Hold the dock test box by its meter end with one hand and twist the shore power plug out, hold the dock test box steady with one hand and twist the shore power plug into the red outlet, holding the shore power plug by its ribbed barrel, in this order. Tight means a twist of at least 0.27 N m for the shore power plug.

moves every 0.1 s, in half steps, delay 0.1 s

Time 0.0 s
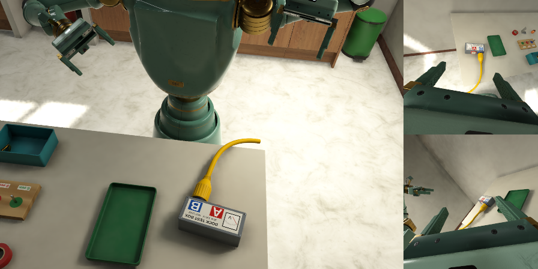C548 R434634436572507431434539436110e355652531 L559613421469573439411501546110e622610497

hold
R507502493503500502500 L497504491500506500500
R521508483509502504494 L492512476500514500500
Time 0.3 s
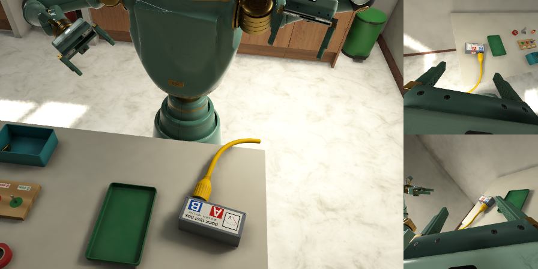C548 R435634436572508431434539436110e355652530 L559613420468573440412501548110e622610496

R536514468514504507500 L489522459501524498500
R544516460518506509497 L484528448501532498500
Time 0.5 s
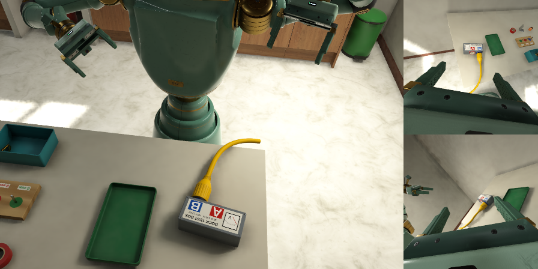C548 R438635432571513430432541439104e356654522 L558616416463574443417501556110e623611492

R547518455521506509500 L483530443501536498500
R549518456522506510496 L483530443501536498500
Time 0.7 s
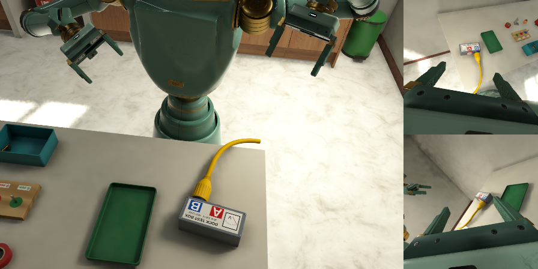C548 R443637427568520430429543444101e359659510 L556619409456575450425501567110e622613484

R551518457521506512500 L480528443499534497500
R551520457521506512497 L483528443499534497500
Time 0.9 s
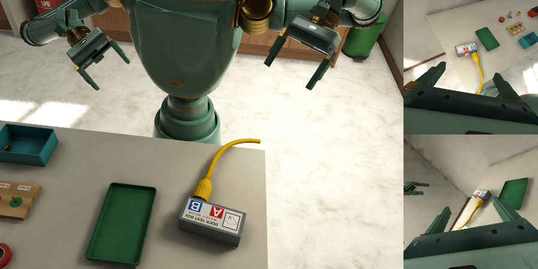C548 R449639422566529430426544449097e363660498 L553623403451575456435502576110e622617476

R548520457524506511500 L483530443501536498500
R548518457524506511496 L483532443501536498500
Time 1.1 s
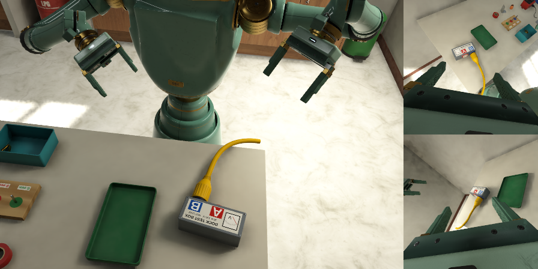C548 R454642417563537432424546455094e368659488 L551626397445576464447502585110e619624465

R548520457521506512500 L485532444499534497500
R548520460521506512497 L483530446499534497500
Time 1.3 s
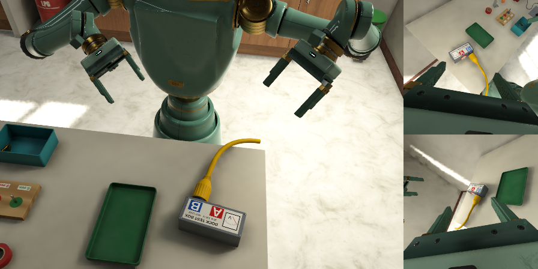C548 R460644412560546434421546460090e373656478 L550630390441576472459502591110e614630455

R548518460521506509500 L483530446501534498500
R547518459521506509496 L483530446501536498500
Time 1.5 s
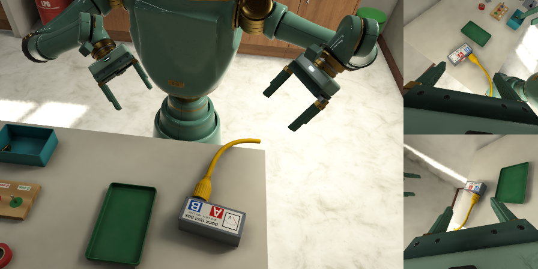C548 R465646407557553437418546466087e379653471 L548633384439577481472501596110e609633447

R547520459521506512500 L483532446499536497500
R548520460521506512496 L484532448499534497500
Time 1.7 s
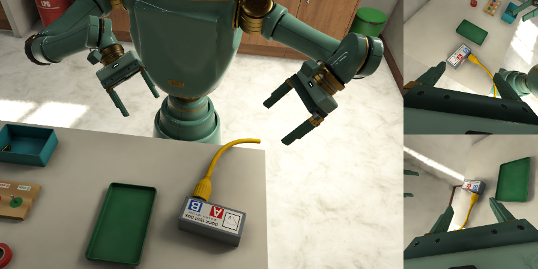C548 R470648402553560440416546472083e385650464 L545637378437577490486501599110e604633441

R546520461521506509500 L485532447499534497500
R546520461521506509500 L485532447499534497500
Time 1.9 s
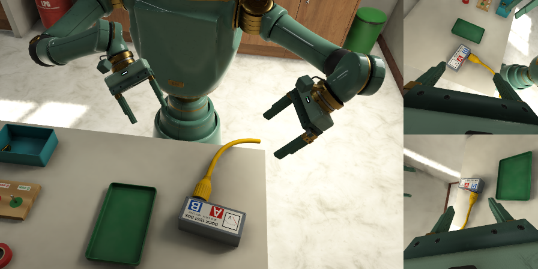C548 R476651397549567444413545477079e391646458 L544641372437578499500500600110e597632434

R544520462521506509500 L485532451499532497500
R539518466519506508496 L487530455499530497500
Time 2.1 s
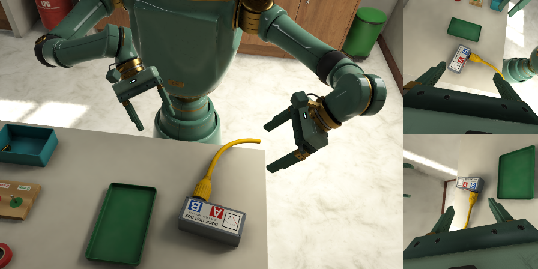C548 R481653393545573449411543483079e399643454 L542645367438578508513500599110e590629428

R532516473514504507500 L489524466499524497500
R523514479511504505500 L488520478498518499500
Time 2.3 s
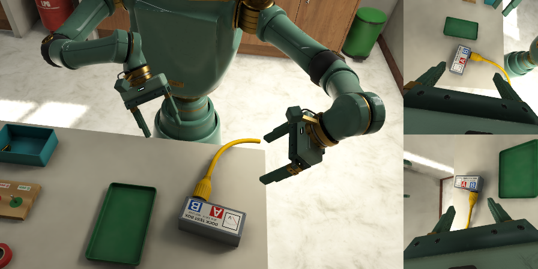C548 R484655389542577452410541487075e405640451 L540648363440578515523499597110e583625424

R514510490508502503500 L492514487498512499500
R507504497
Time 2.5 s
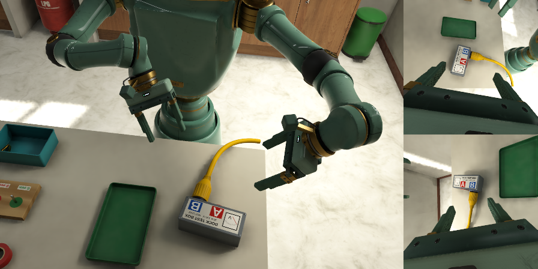C548 R486656388541579455409540489075e408639450 L539650361440578517528500596110e578624422

L500500500
hold
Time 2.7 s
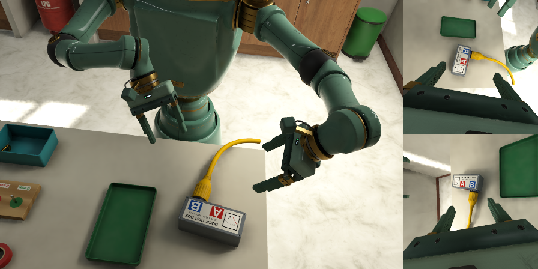C548 R486657388541579455409540489075e408639450 L539650361441579517528500596110e578624422

hold
hold
hold
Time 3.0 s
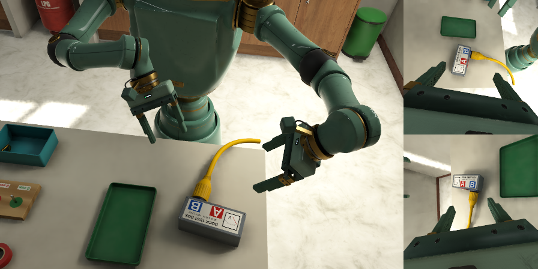C548 R486657388541579455409541489075e408639450 L539650361441579517528500596110e578624422

L501496503
hold
hold
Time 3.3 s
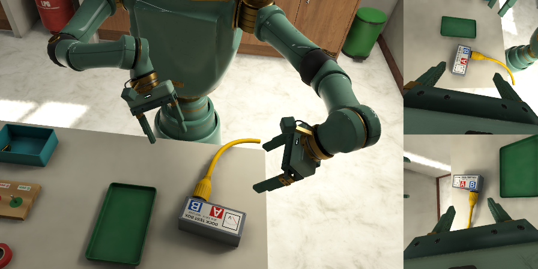C548 R486656388541579455409541489075e408639450 L539649361441579517528500596110e578624422

hold
R499504502 L500504500
R500516500e493504496 L500516500e504508498
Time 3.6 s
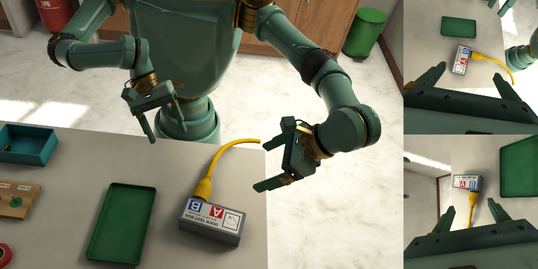C548 R486657388541579455409541489075e408640450 L539650361441579517528500596110e578624422

R500530500e488514489 L498530499e509522497
R498542499e487528487 L499542497503500499500e515536496
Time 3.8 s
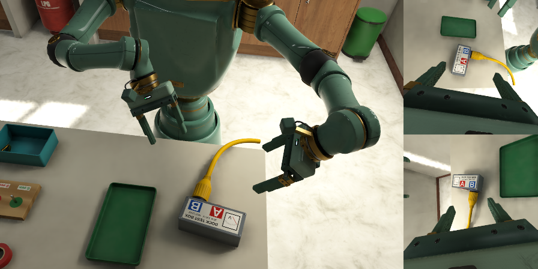C548 R486659388541579455409541489075e406641449 L539652361441579517528500596110e579626422

R499550497e487538487 L498550499e518546495
R500548500e490538486 L500548500e521548497
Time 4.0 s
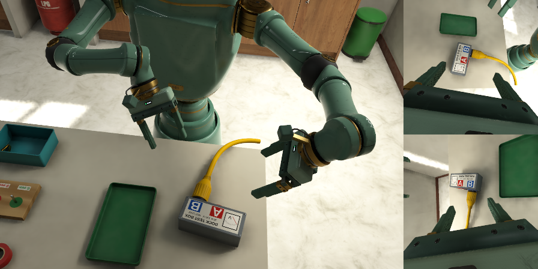C548 R486665387541579455409541489075e405645448 L539658360441579518528499596110e581631421

R499542502e490538486 L501544503e518546498
R499536502e492534487 L501536503e517542497
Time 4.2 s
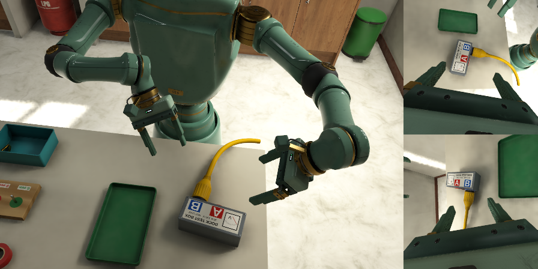C548 R486670387541579455409541489075e404650446 L539663360441579518528499596110e583637421

R500536500503500499500e493534486 L499536502e515540496
R502538501e493536486 L500536500e515542496
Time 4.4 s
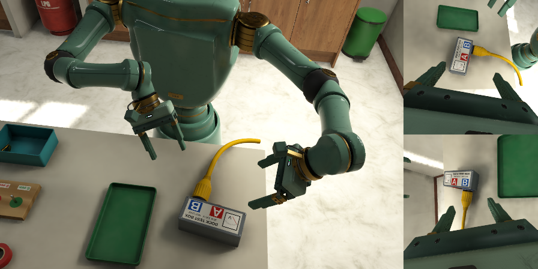C548 R486674387541579455409541489075e403653445 L539668360441579518528499596110e585641420

R501538503500500500500e491538484 L502538501e515544496
R499536502e491536484 L501536503e515542496
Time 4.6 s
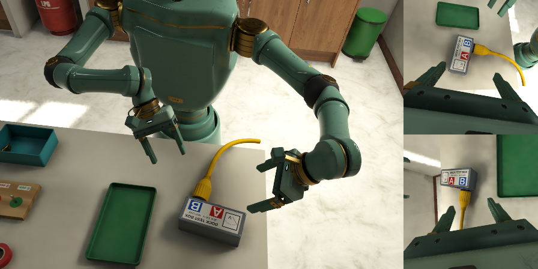C548 R486679387541580456409541490075e402658443 L539672360441579518528499596110e587646420

R499536502e491536484 L499536502e515542496
R502538501e492536483 L499538502e515544496
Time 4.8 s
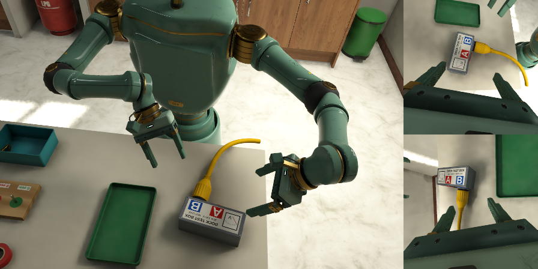C548 R486683387541580455409541490075e401662441 L539676360441579518528499596110e588651419

R502536501e492536483 L501536503e515544496
R501532503e492532483 L501530503e514542497
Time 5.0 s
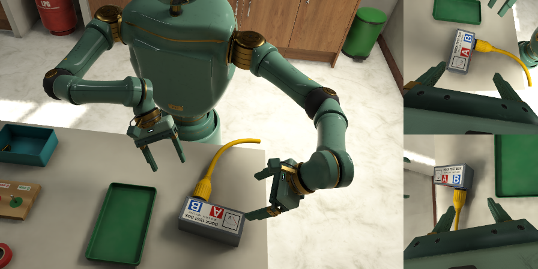C548 R486688387541580455409541490075e400666439 L539681360441579518528499596110e590656419

R499522504497500501500e492526483 L499520504e512538496
R499508504e493512488 L499508504497500501500e510522499
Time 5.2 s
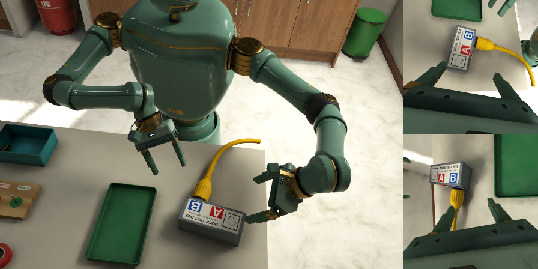C548 R486691387541579455409541490075e399669437 L539684360441579518528499596110e591660418

L502498504e506506502
hold
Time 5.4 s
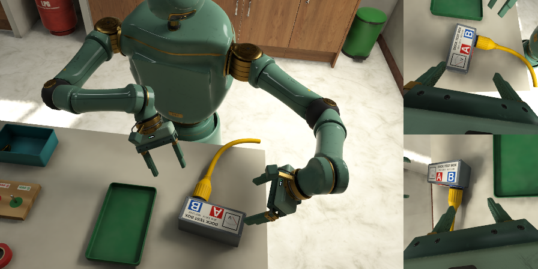C548 R486692388541579454409541489075e399669437 L539685360441579517528500596110e592661419

hold
L498504499
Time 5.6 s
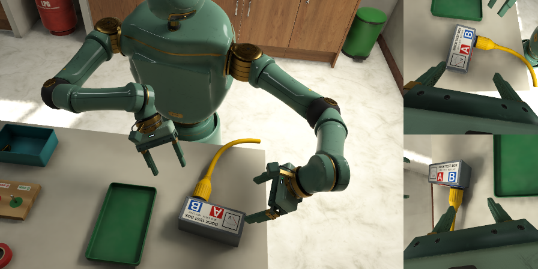C548 R486691388541579454409541489075e399669437 L539684361441579517528500596110e592661419

R500500500
L496502495
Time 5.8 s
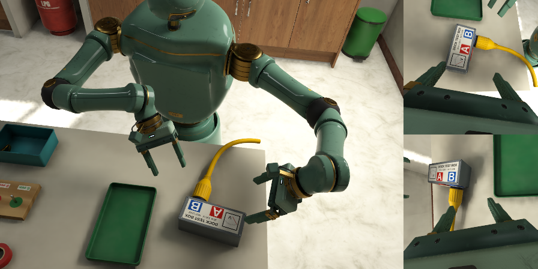C548 R486692388541579454409541489075e399669437 L539685361441579517528500596110e592661419

R499496502 L492506483
R497496501 L487514472
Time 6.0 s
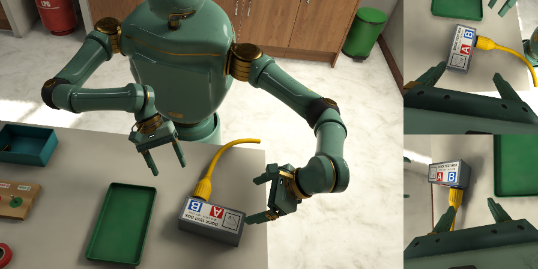C548 R486691388541579454409541489075e399669437 L539685360441579517528500596110e590661417

R496496502 L483522464500502500500
L481532468
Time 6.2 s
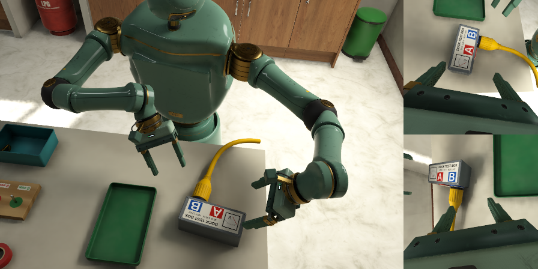C548 R486691388541579454409541489075e399668437 L537687356441579518528500596110e586661414

R498498499 L480542479500500500495
R501500498 L481554492
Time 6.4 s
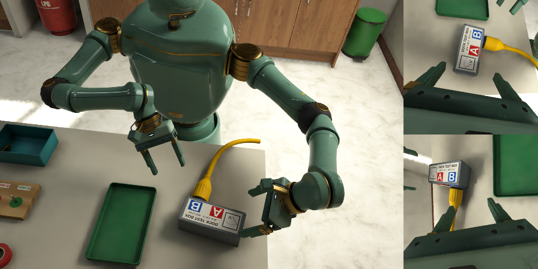C548 R486691388541579454409541489075e399668437 L535691353441579518529500596109e583662412

R503502499 L477564502500500500493
R501504498 L479562506
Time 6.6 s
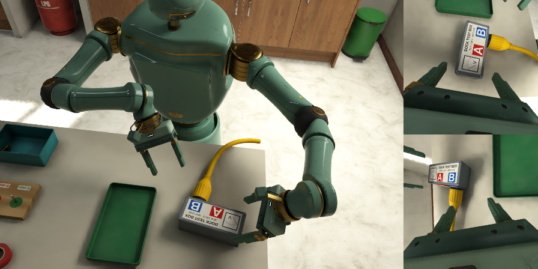C548 R486691388541579454409541489075e399669437 L532698352441579518529499596098e583666412

R501502498 L485550504498500499497
L489538505
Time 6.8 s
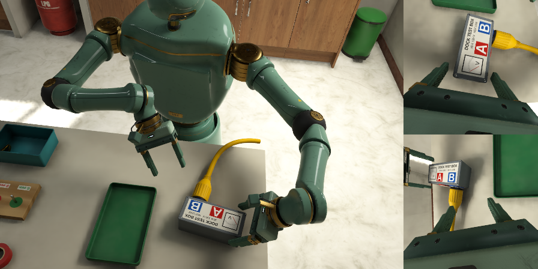C548 R486691387541579454409541489075e399669437 L530704353441579519529499596095e583669412

R502500501 L492526504
L495516504
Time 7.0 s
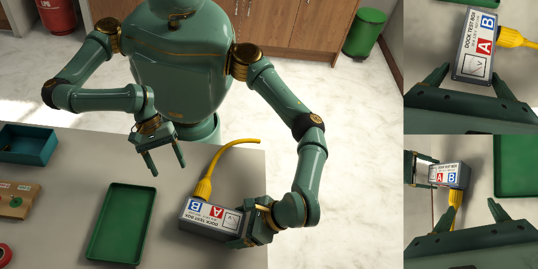C548 R486691387541579454409541489075e399669437 L529708353441579518529500596095e583671413

hold
hold
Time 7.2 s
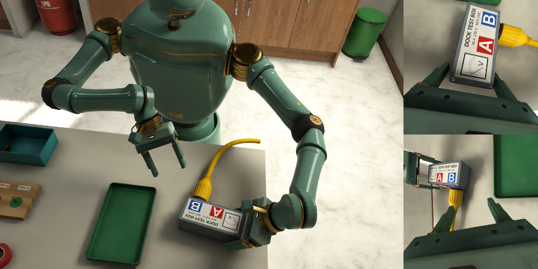C548 R486692387541579454409541489075e399669437 L528710353441579518529500596095e583671413

L500498500500498500460
L500498500500498500460
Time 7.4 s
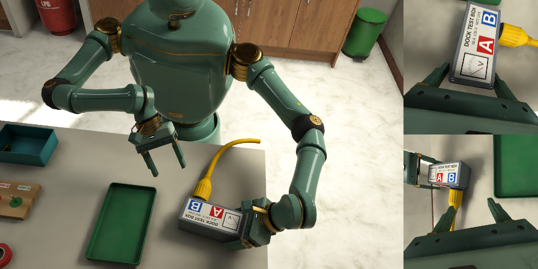C548 R486692387541579454409541489075e399669437 L528710353441579518529500596095e583671413

L501498503500500500460
L501498503500502500490
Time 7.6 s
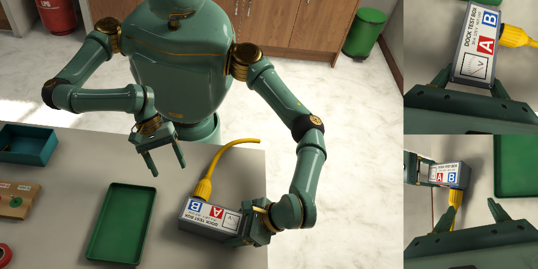C548 R486692387541579454409541489075e399669437 L528710353441579518528500596075e583672413

L501498503500500500490
L497498508500494500490
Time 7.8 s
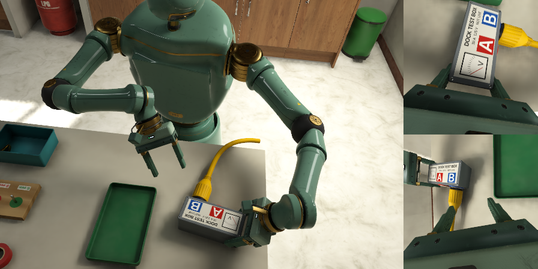C548 R486692387541579454409541489075e399669437 L528710353441579518528499596075e583672413

L492498516500486500500
L484498523500476500500
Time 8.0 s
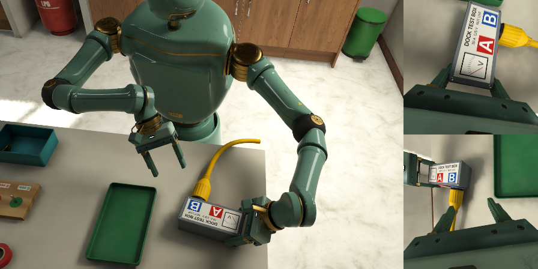C548 R486692387541579455409541489075e399669437 L528710355440579515523500597075e586673415

R499500502 L479498532500470500500
L478498536500468500500
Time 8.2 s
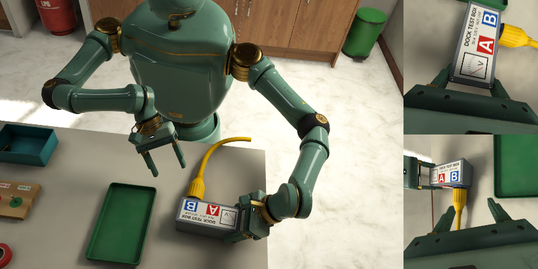C548 R486692387541579455409541489075e399669437 L525710358439579507511500599075e591675419

L479498534500470500500
L483498529500476500500
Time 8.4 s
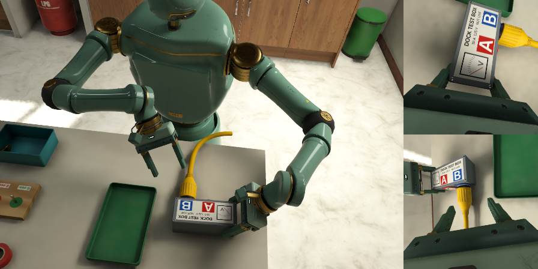C548 R486692387541579454409541489075e399669437 L523710362438579499498500600075e596676424

L484498523502484501500
L490498515502490501500
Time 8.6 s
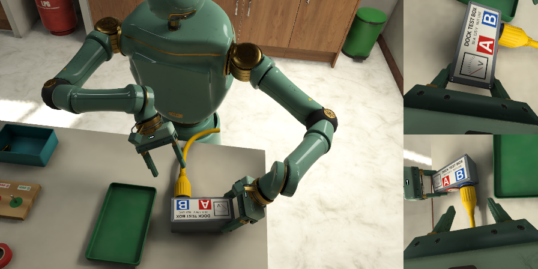C548 R486692387541579455409541489075e399669437 L522710364439579495491500600075e598676426

L494498508
hold
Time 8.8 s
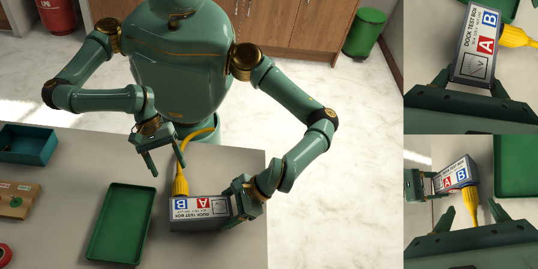C548 R486692387541579455409541489075e399669437 L521710365439579493489500599075e598676426

L499498502
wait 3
R499496502
hold
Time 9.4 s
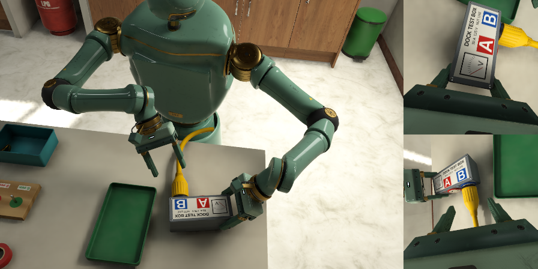C548 R486692387541579455409541489075e399669437 L521710365439579494489500599075e598676426

R501498503
hold
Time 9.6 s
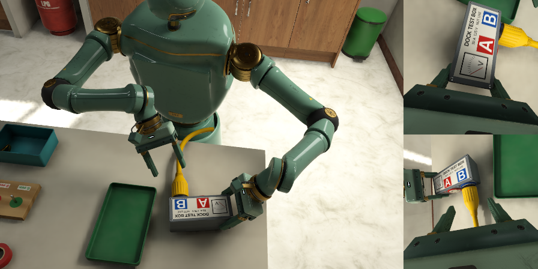C548 R486691387541579454409541489075e399669437 L521710365439579494489500599075e598676426

hold
R507514493
R517530485500502500500
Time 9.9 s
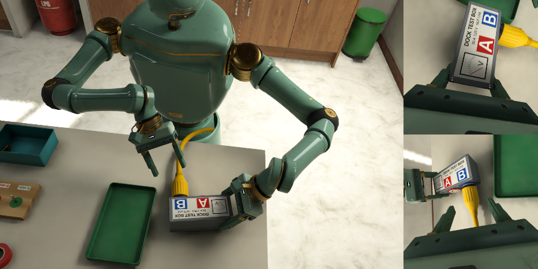C548 R486692387541579454409541489075e400670436 L521710365439579494489500599075e598676426

R522538481
R521538480500502500492
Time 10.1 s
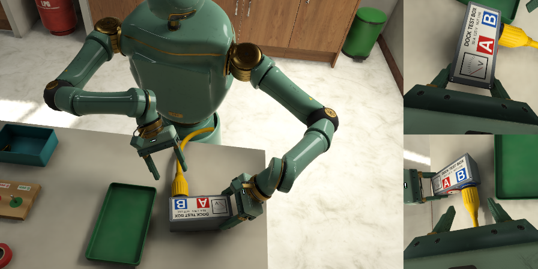C548 R489696385540579454409541490075e403672436 L521710365438579494489500599075e598676426

R518536481
R519536482498500499492
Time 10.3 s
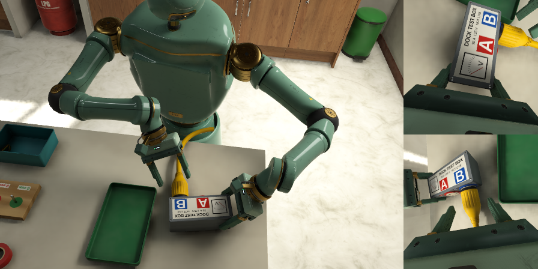C548 R491700382540580455409541491067e405674435 L521710365438579494489500599075e598676426

R517530485
R509522489500500500497
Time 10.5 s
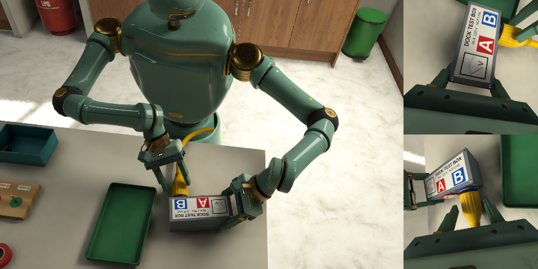C548 R493704380540579454409541490059e407677435 L521710365438578494489500599075e598676426

R507512493
R505508496
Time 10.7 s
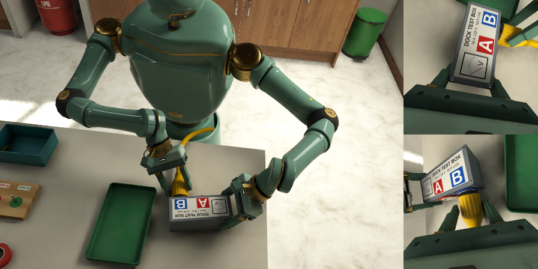C548 R494707379540579454409541491056e409677435 L521710365438578494490500599075e598676426

R503504499
hold
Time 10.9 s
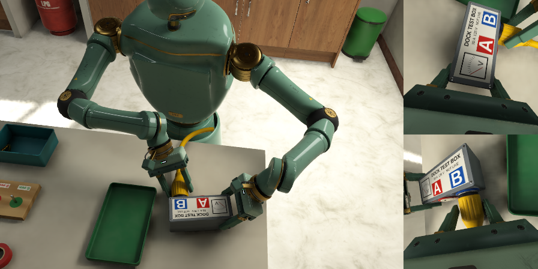C548 R495708378540579455409541491056e409678435 L521710365438578494490500599075e598676426

hold
R500498500500500500492
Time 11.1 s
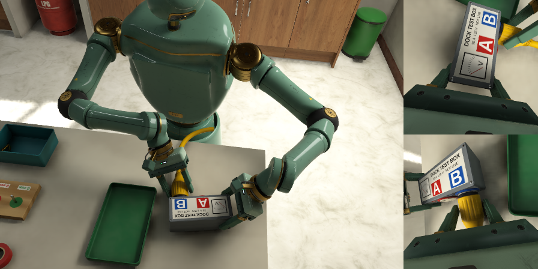C548 R495708378540579454409541491056e409678435 L521710365438578494490500599075e598676426

hold
R499498502500500500492
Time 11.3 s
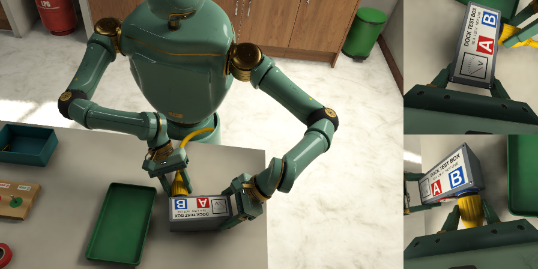C548 R495708378540579455409541491048e409678435 L521710365438578494490500599075e598676426

hold
R501498503499500502492
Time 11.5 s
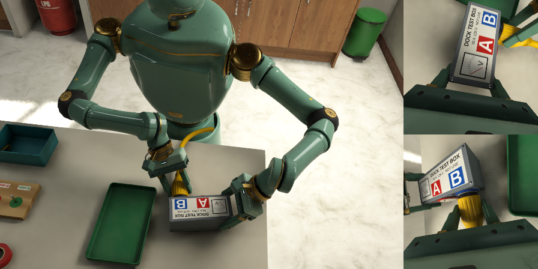C548 R495708378540579455409541491047e409678435 L521710365438578494490500599075e598676426

R499498502497500508500
R499498502497500515500
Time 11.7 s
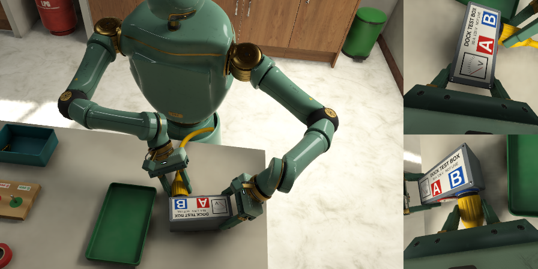C548 R495708378539580454408539491047e410677435 L521710365438578494490500599075e598676426

R497498501496500524500
R497498501496500531500
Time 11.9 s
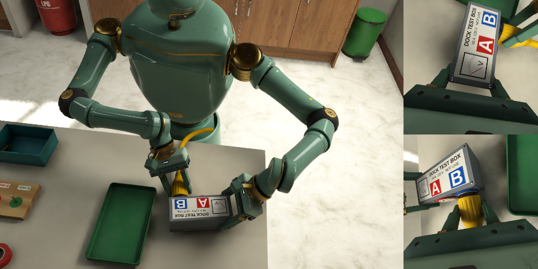C548 R494708378532583454406532490047e412673434 L521710365438578494490500599075e598676426

R497498501494500534500
R497498501495500533500e542444492
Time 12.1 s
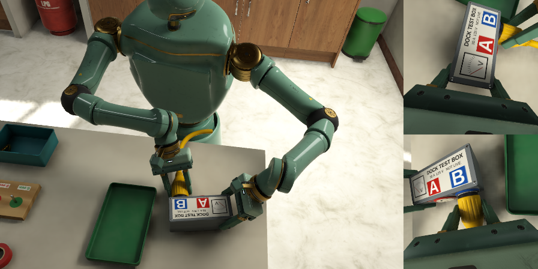C548 R494708378522585452402519490047e416668433 L521710365438578494490500599075e598676426

R496496499496500531500
R496496499496500528500e537452498
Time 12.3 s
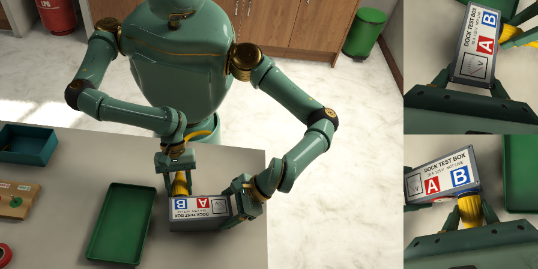C548 R494708378512587452401508490047e421662432 L521710365438578494490500599075e598676426

R497496501497500519500
R497496501497500512500
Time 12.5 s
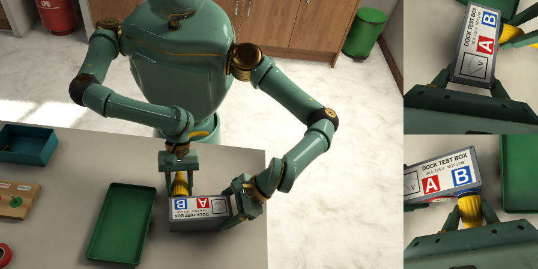C548 R494708378506587451401502490047e423659432 L521710365438578494489500599075e598676426

R497498501498500511500
hold
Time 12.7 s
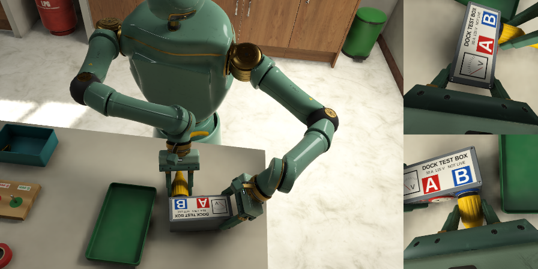C548 R494708378505587450401500490047e424659432 L521710365438578494489500599075e598676426

hold
R499498502500500500500
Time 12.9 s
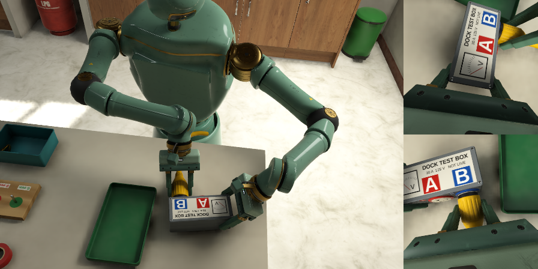C548 R494708378505587450401499490047e424658432 L521710365438578494489500599075e598676426

R498498503502500494500
R499496509502502494500
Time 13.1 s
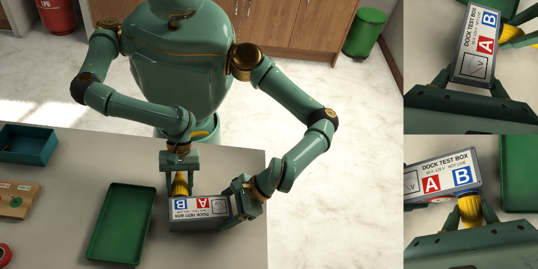C548 R494708378506587451401501489047e423659432 L521710365438578494489500599075e598676426

R498498513501506496500
R499498516501506498500
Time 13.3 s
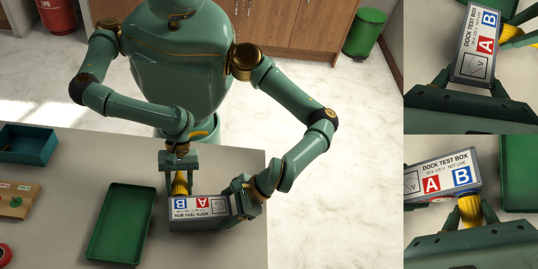C548 R494708379507587450400503491047e422659432 L521710365438578495491499600075e598676426

R499498519502506501500
R498498521
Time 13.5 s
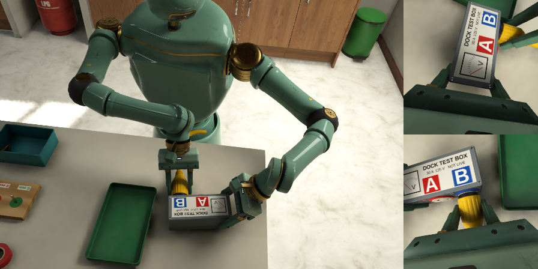C548 R494708380506587450400503493047e423659432 L520710366438579496493499600075e598676426

R499496523503504499500
R497496522503502499500
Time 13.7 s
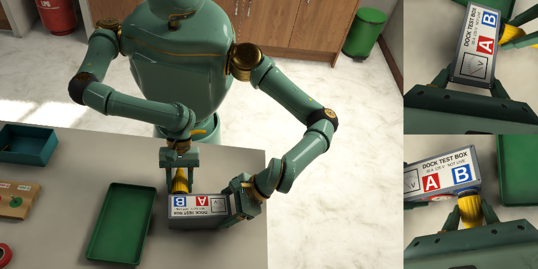C548 R494708382505587451400503494047e422659432 L520710365438578495491500600075e598676426

R498498518500498500500
R497498515500496500500
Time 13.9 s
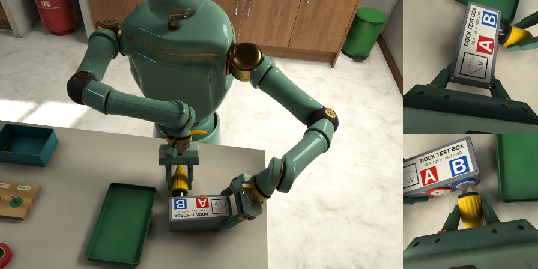C548 R493708384506587451400502493047e421658432 L521710365438578494489499599075e598676426

R497498512500494500500
R498498511
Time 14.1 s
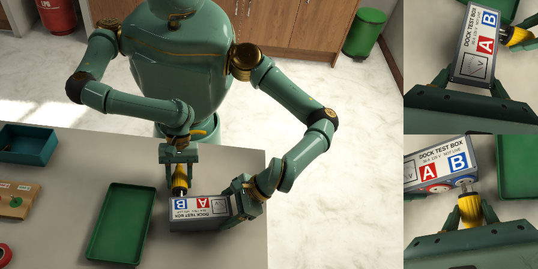C548 R493708385507587451400502491047e420658432 L521710365438579494489499599075e598676426

R500498507
R499498504500498500500
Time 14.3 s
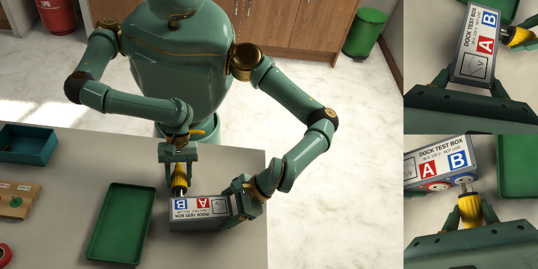C548 R493708386507587451400502491047e419658432 L521710365438579494489499599075e598676426

hold
hold
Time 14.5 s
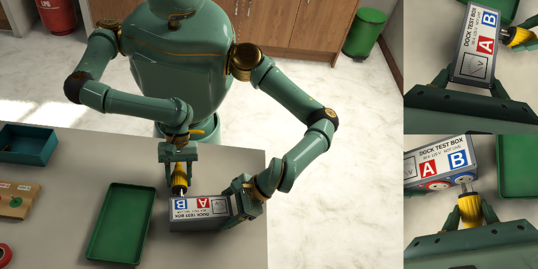C548 R493708386507587451401502490047e419658432 L521710365438579494489499599075e598676426

hold
R514496504
R527496506
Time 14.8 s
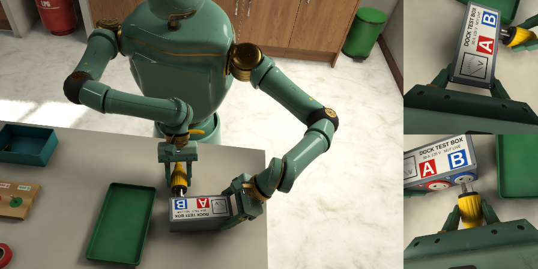C548 R493708386507587451401502490047e420658432 L521710365438579494489499599075e598676426

R542498506
R549498506499500497500
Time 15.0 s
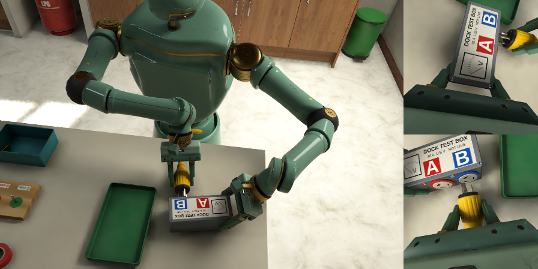C548 R497708387507587451401502490047e424658432 L521710365438579494489499599075e598676426

R550496504
R542496502
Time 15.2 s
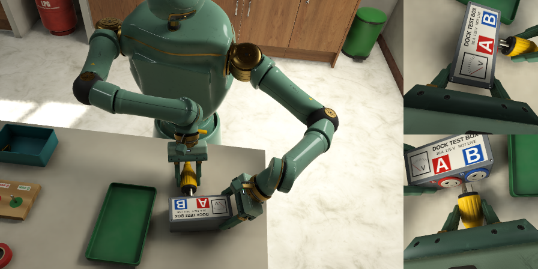C548 R503708387508587451401503490047e429658432 L521710365438579494489499599075e598676426

R529496500
R516498498
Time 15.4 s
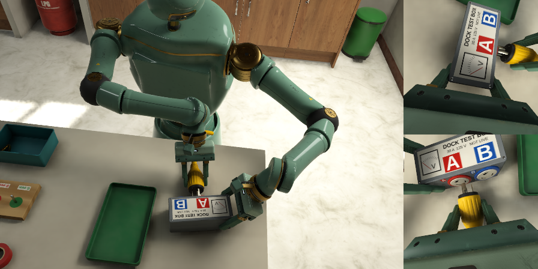C548 R507708387508587451401503490047e433658432 L521710365438579494489499599075e598676426

R507498500
hold
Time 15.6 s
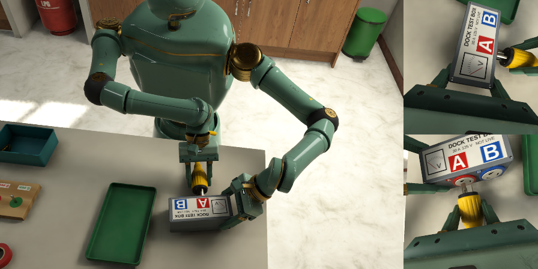C548 R508708387508587451401503490047e434659432 L521710365438579494489499599075e598676426

hold
hold
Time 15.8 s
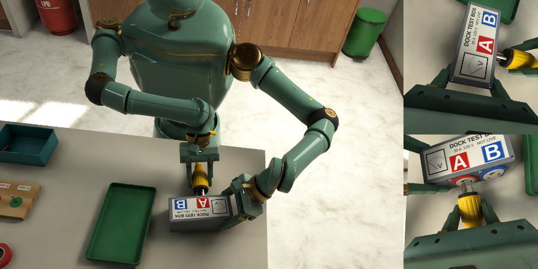C548 R508708387508587451401503490047e434659432 L521710365438579494489499599075e598676426

R500498500
R498498499503500499500
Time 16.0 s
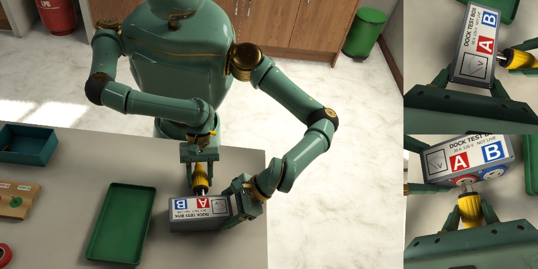C548 R508708386508587451401503490047e434659432 L521710365438579494489500599075e598676426

R501498496
R500498493
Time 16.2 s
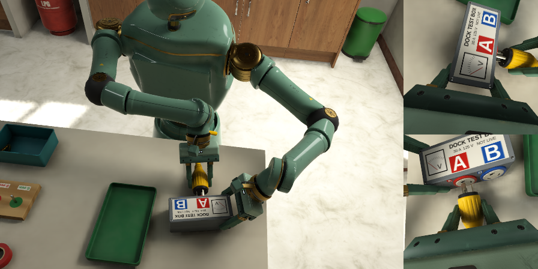C548 R508708386508587452401504490047e434659432 L521710365438579494489500599075e598676426

R502498489
R502498487
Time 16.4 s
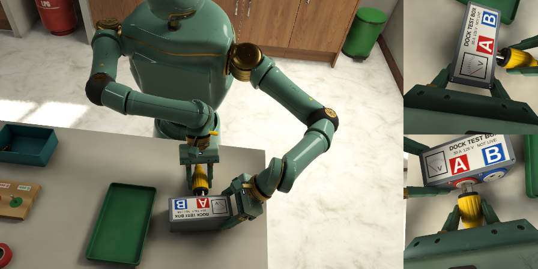C548 R508708384508587452401504489047e435659432 L521710365438579494489500599075e598676426

R500498486
R500498486
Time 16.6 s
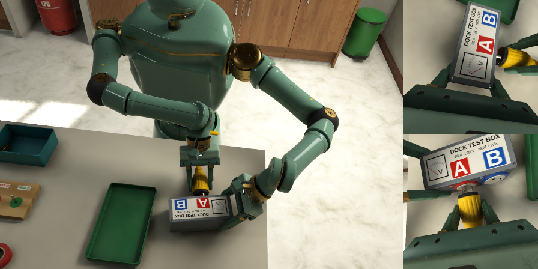C548 R509708383508587452401504489047e435659433 L521710365438579494489500599075e598676426

R501498484499498502500
R499498483
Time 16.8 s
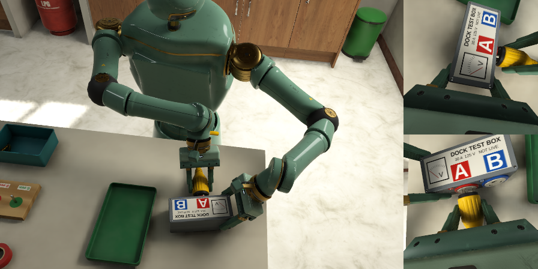C548 R509708381508587452401503489047e436659433 L521710364438579493488500599075e598676426

R501498484498498499500
R499498483
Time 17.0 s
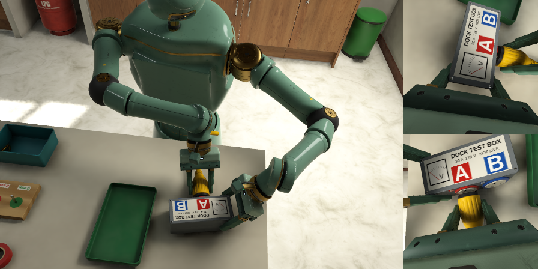C548 R509708380509587452401503488047e437659433 L521710364439578492487500599075e598676426

R499498483
R499498483
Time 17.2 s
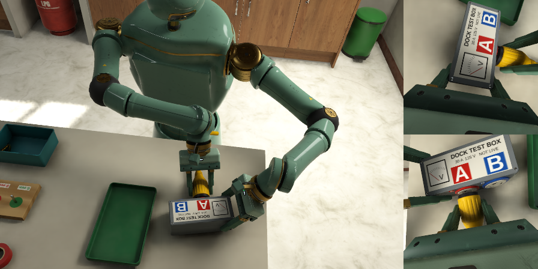C548 R509708379509587452401503488047e437660433 L521710364439578492487500599075e598676426

R501498491
hold
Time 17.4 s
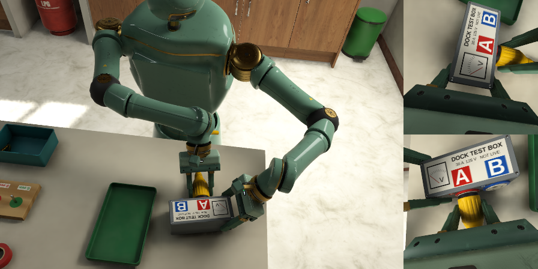C548 R509708378509587452401504487047e437660433 L522710364439579492487500599075e598676426

hold
R499498497498502492500
R501498503499502483500
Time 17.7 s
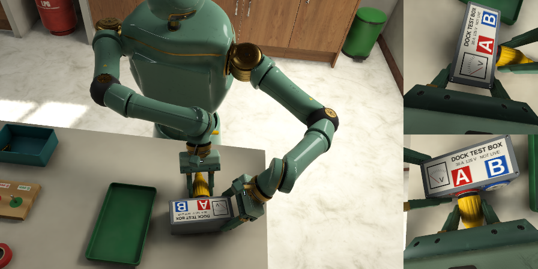C548 R509708378510587452401504487047e436660433 L522710364439579492487500599075e598676426

R502498504502502475500
R504496505504502469500
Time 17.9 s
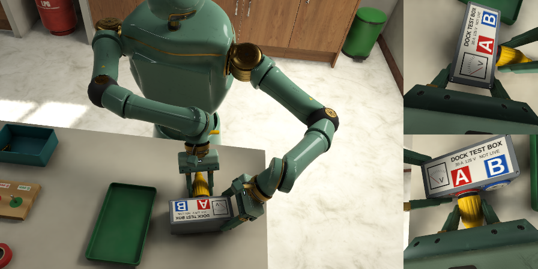C548 R509708379515587452401511488047e433663432 L521710364439579492488500599075e598676426

R502496504502502468500
R503498502503502471500
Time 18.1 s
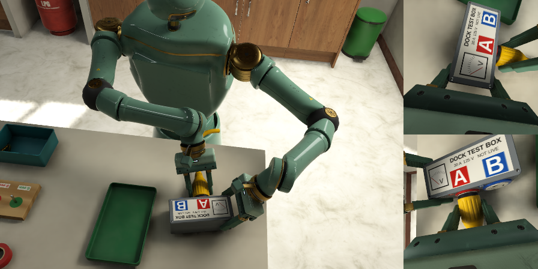C548 R509708379525585454403522489047e428667432 L521710364439579493488500599075e598676426

R503498502503502473500
R503498502502502475500
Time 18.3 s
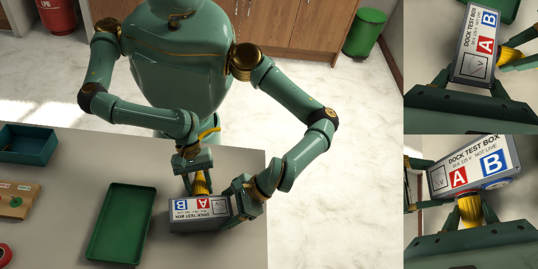C548 R509708379533583454406531489047e424670432 L521710364439579493489500599075e598676426

R503498502502502479500
R503498502502502482500
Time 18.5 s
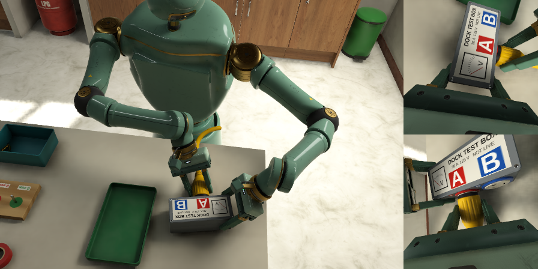C548 R509708379538581455408538489047e422673433 L521710364439579493489500599075e598676426

R503498507502504487500
R502498511
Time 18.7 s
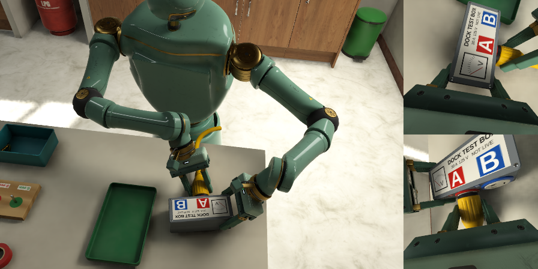C548 R510708379541580455409541490047e421674433 L521710365439579493489500599075e598676426

R501498513502504494500
R501496513
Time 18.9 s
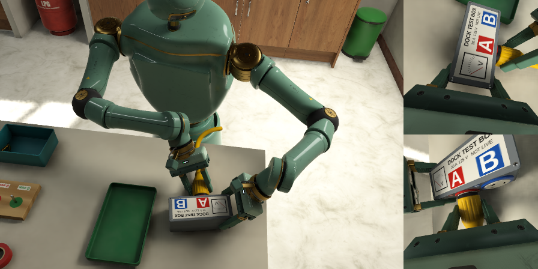C548 R510708380541579455409541491047e421674433 L521710365438579494490500600075e598676426

R503496507
R502496501
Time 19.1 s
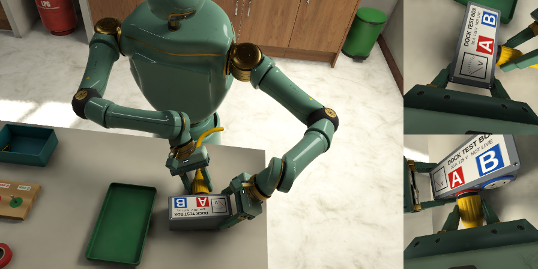C548 R510708381540579454409541492047e421674433 L521710366438579495491500600075e598676426

R503498499502498494500
R502498497
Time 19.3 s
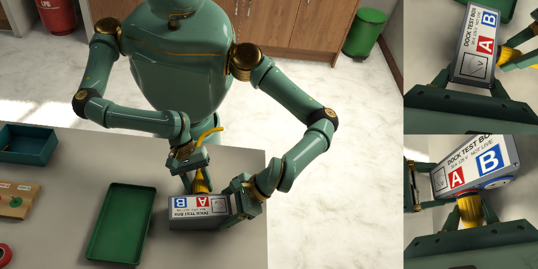C548 R510708380541579455409542492047e421674433 L521710365439579495491500600075e598676426

hold
hold
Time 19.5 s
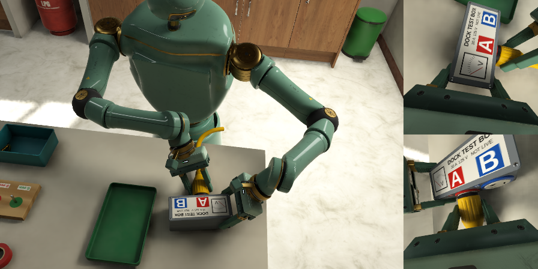C548 R510708380541580455410542491047e421674433 L521710365438579495491500600075e598676426

R500498500499500494500
hold
R503498499499500494510
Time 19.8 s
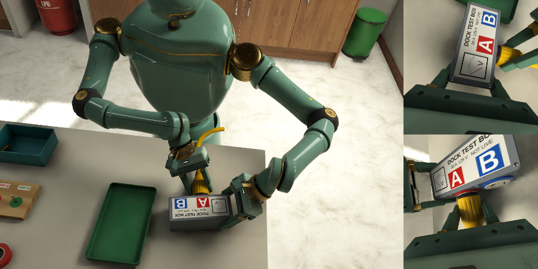C548 R510708380541579455410542491047e421674433 L521710365438579494490500600075e598676426

R503498499499500494509
hold
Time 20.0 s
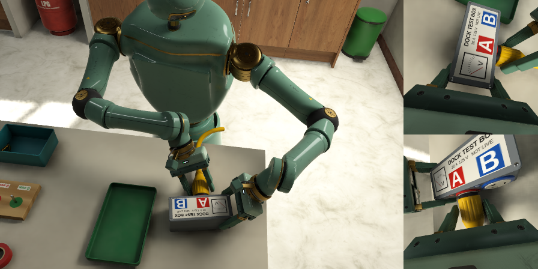C548 R510708380542579455410543491056e421675433 L521710365438578494490500599075e598676426

hold
R499498502 L500498500500498500520
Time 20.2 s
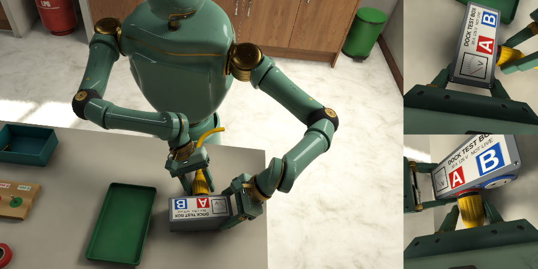C548 R510708380543578455410544491056e421675433 L521710365438578494490500599075e598676426

R496492502
R492484504500500500503 L502498501500500500533
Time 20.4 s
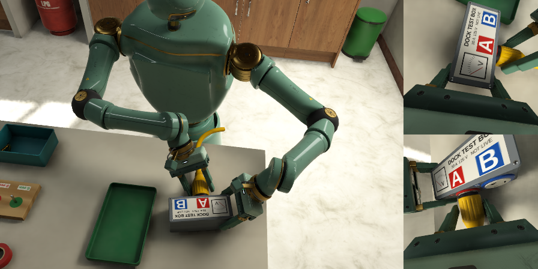C548 R510707380543578455411544491056e420675433 L521710365438578494489500599095e598676426

R484470509 L503494502
R481456511500500500511 L508486503
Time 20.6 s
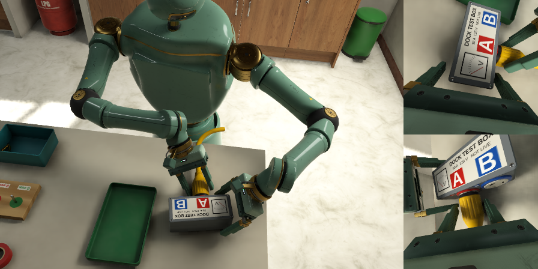C548 R508704381543578455411544491059e419673433 L521709365438578494489499599110e598676426

R477440513 L521468504
R473426516500500500510 L534448506
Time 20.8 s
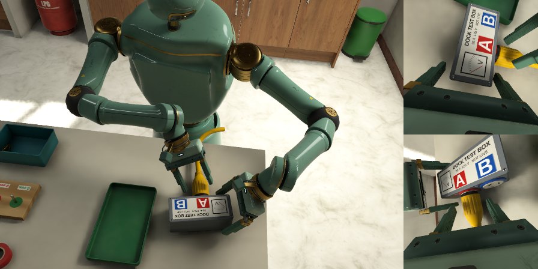C548 R505698382543578455411544491070e416670433 L523707365438578494489499599110e599675427

R471418514 L543430507
R474420514 L545422508
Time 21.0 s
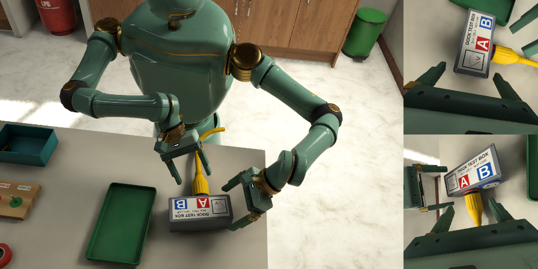C548 R502689384543578455411544491080e413664433 L528699365438578493489500599110e601671429

R481432511 L539424507
R484444509 L530434506
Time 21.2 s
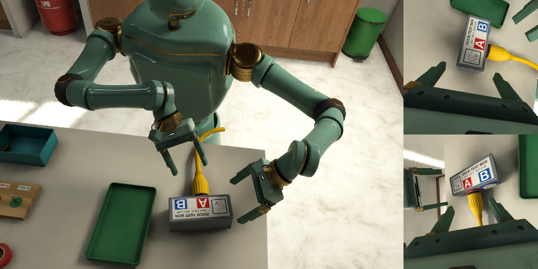C548 R500681385543578455411544491080e411659433 L533691366438578494489500599110e603668430

R491468506 L515462503
L503488502
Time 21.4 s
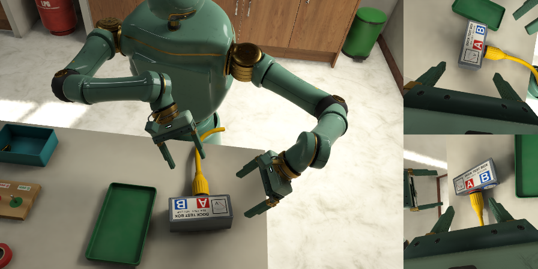C548 R499677386543578455411544491080e410657433 L535686366438578494489500599110e603667430

hold
hold
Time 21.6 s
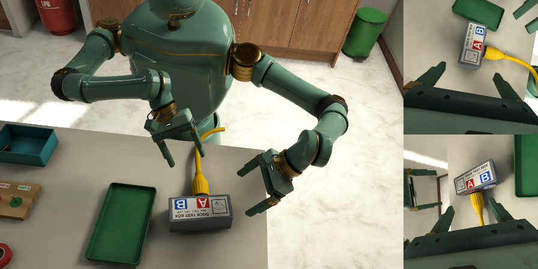C548 R499677386543578455411544491080e410657433 L535686366438578494489499599110e603667430

hold
hold
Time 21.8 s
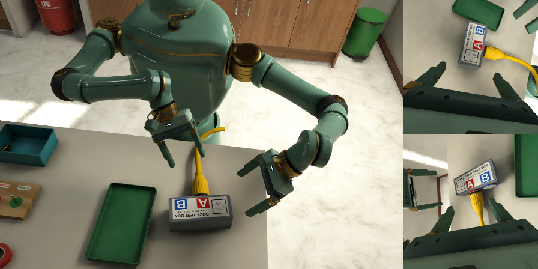C548 R499677386543578455411544491080e410657433 L535686366438578494489500599110e603667430

hold
hold
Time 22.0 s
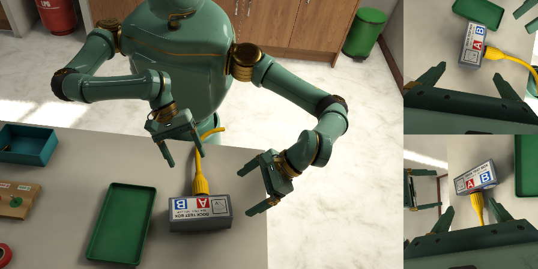C548 R499677386543578455411544491080e410657433 L535686366438578494489499599110e603667430

hold
hold
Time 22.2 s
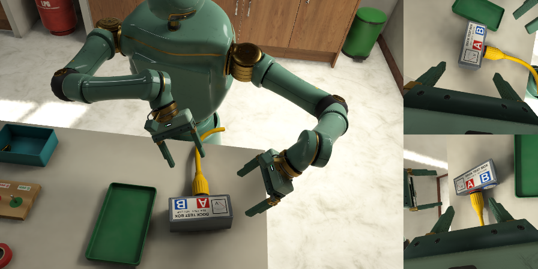C548 R499677386543578455411544491080e410657433 L535686366438578494489499599110e603667430

hold
hold
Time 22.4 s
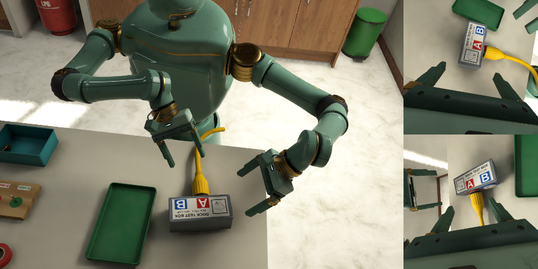C548 R499677386543578455411544491080e410657433 L535686366438578494489499599110e603667430

done
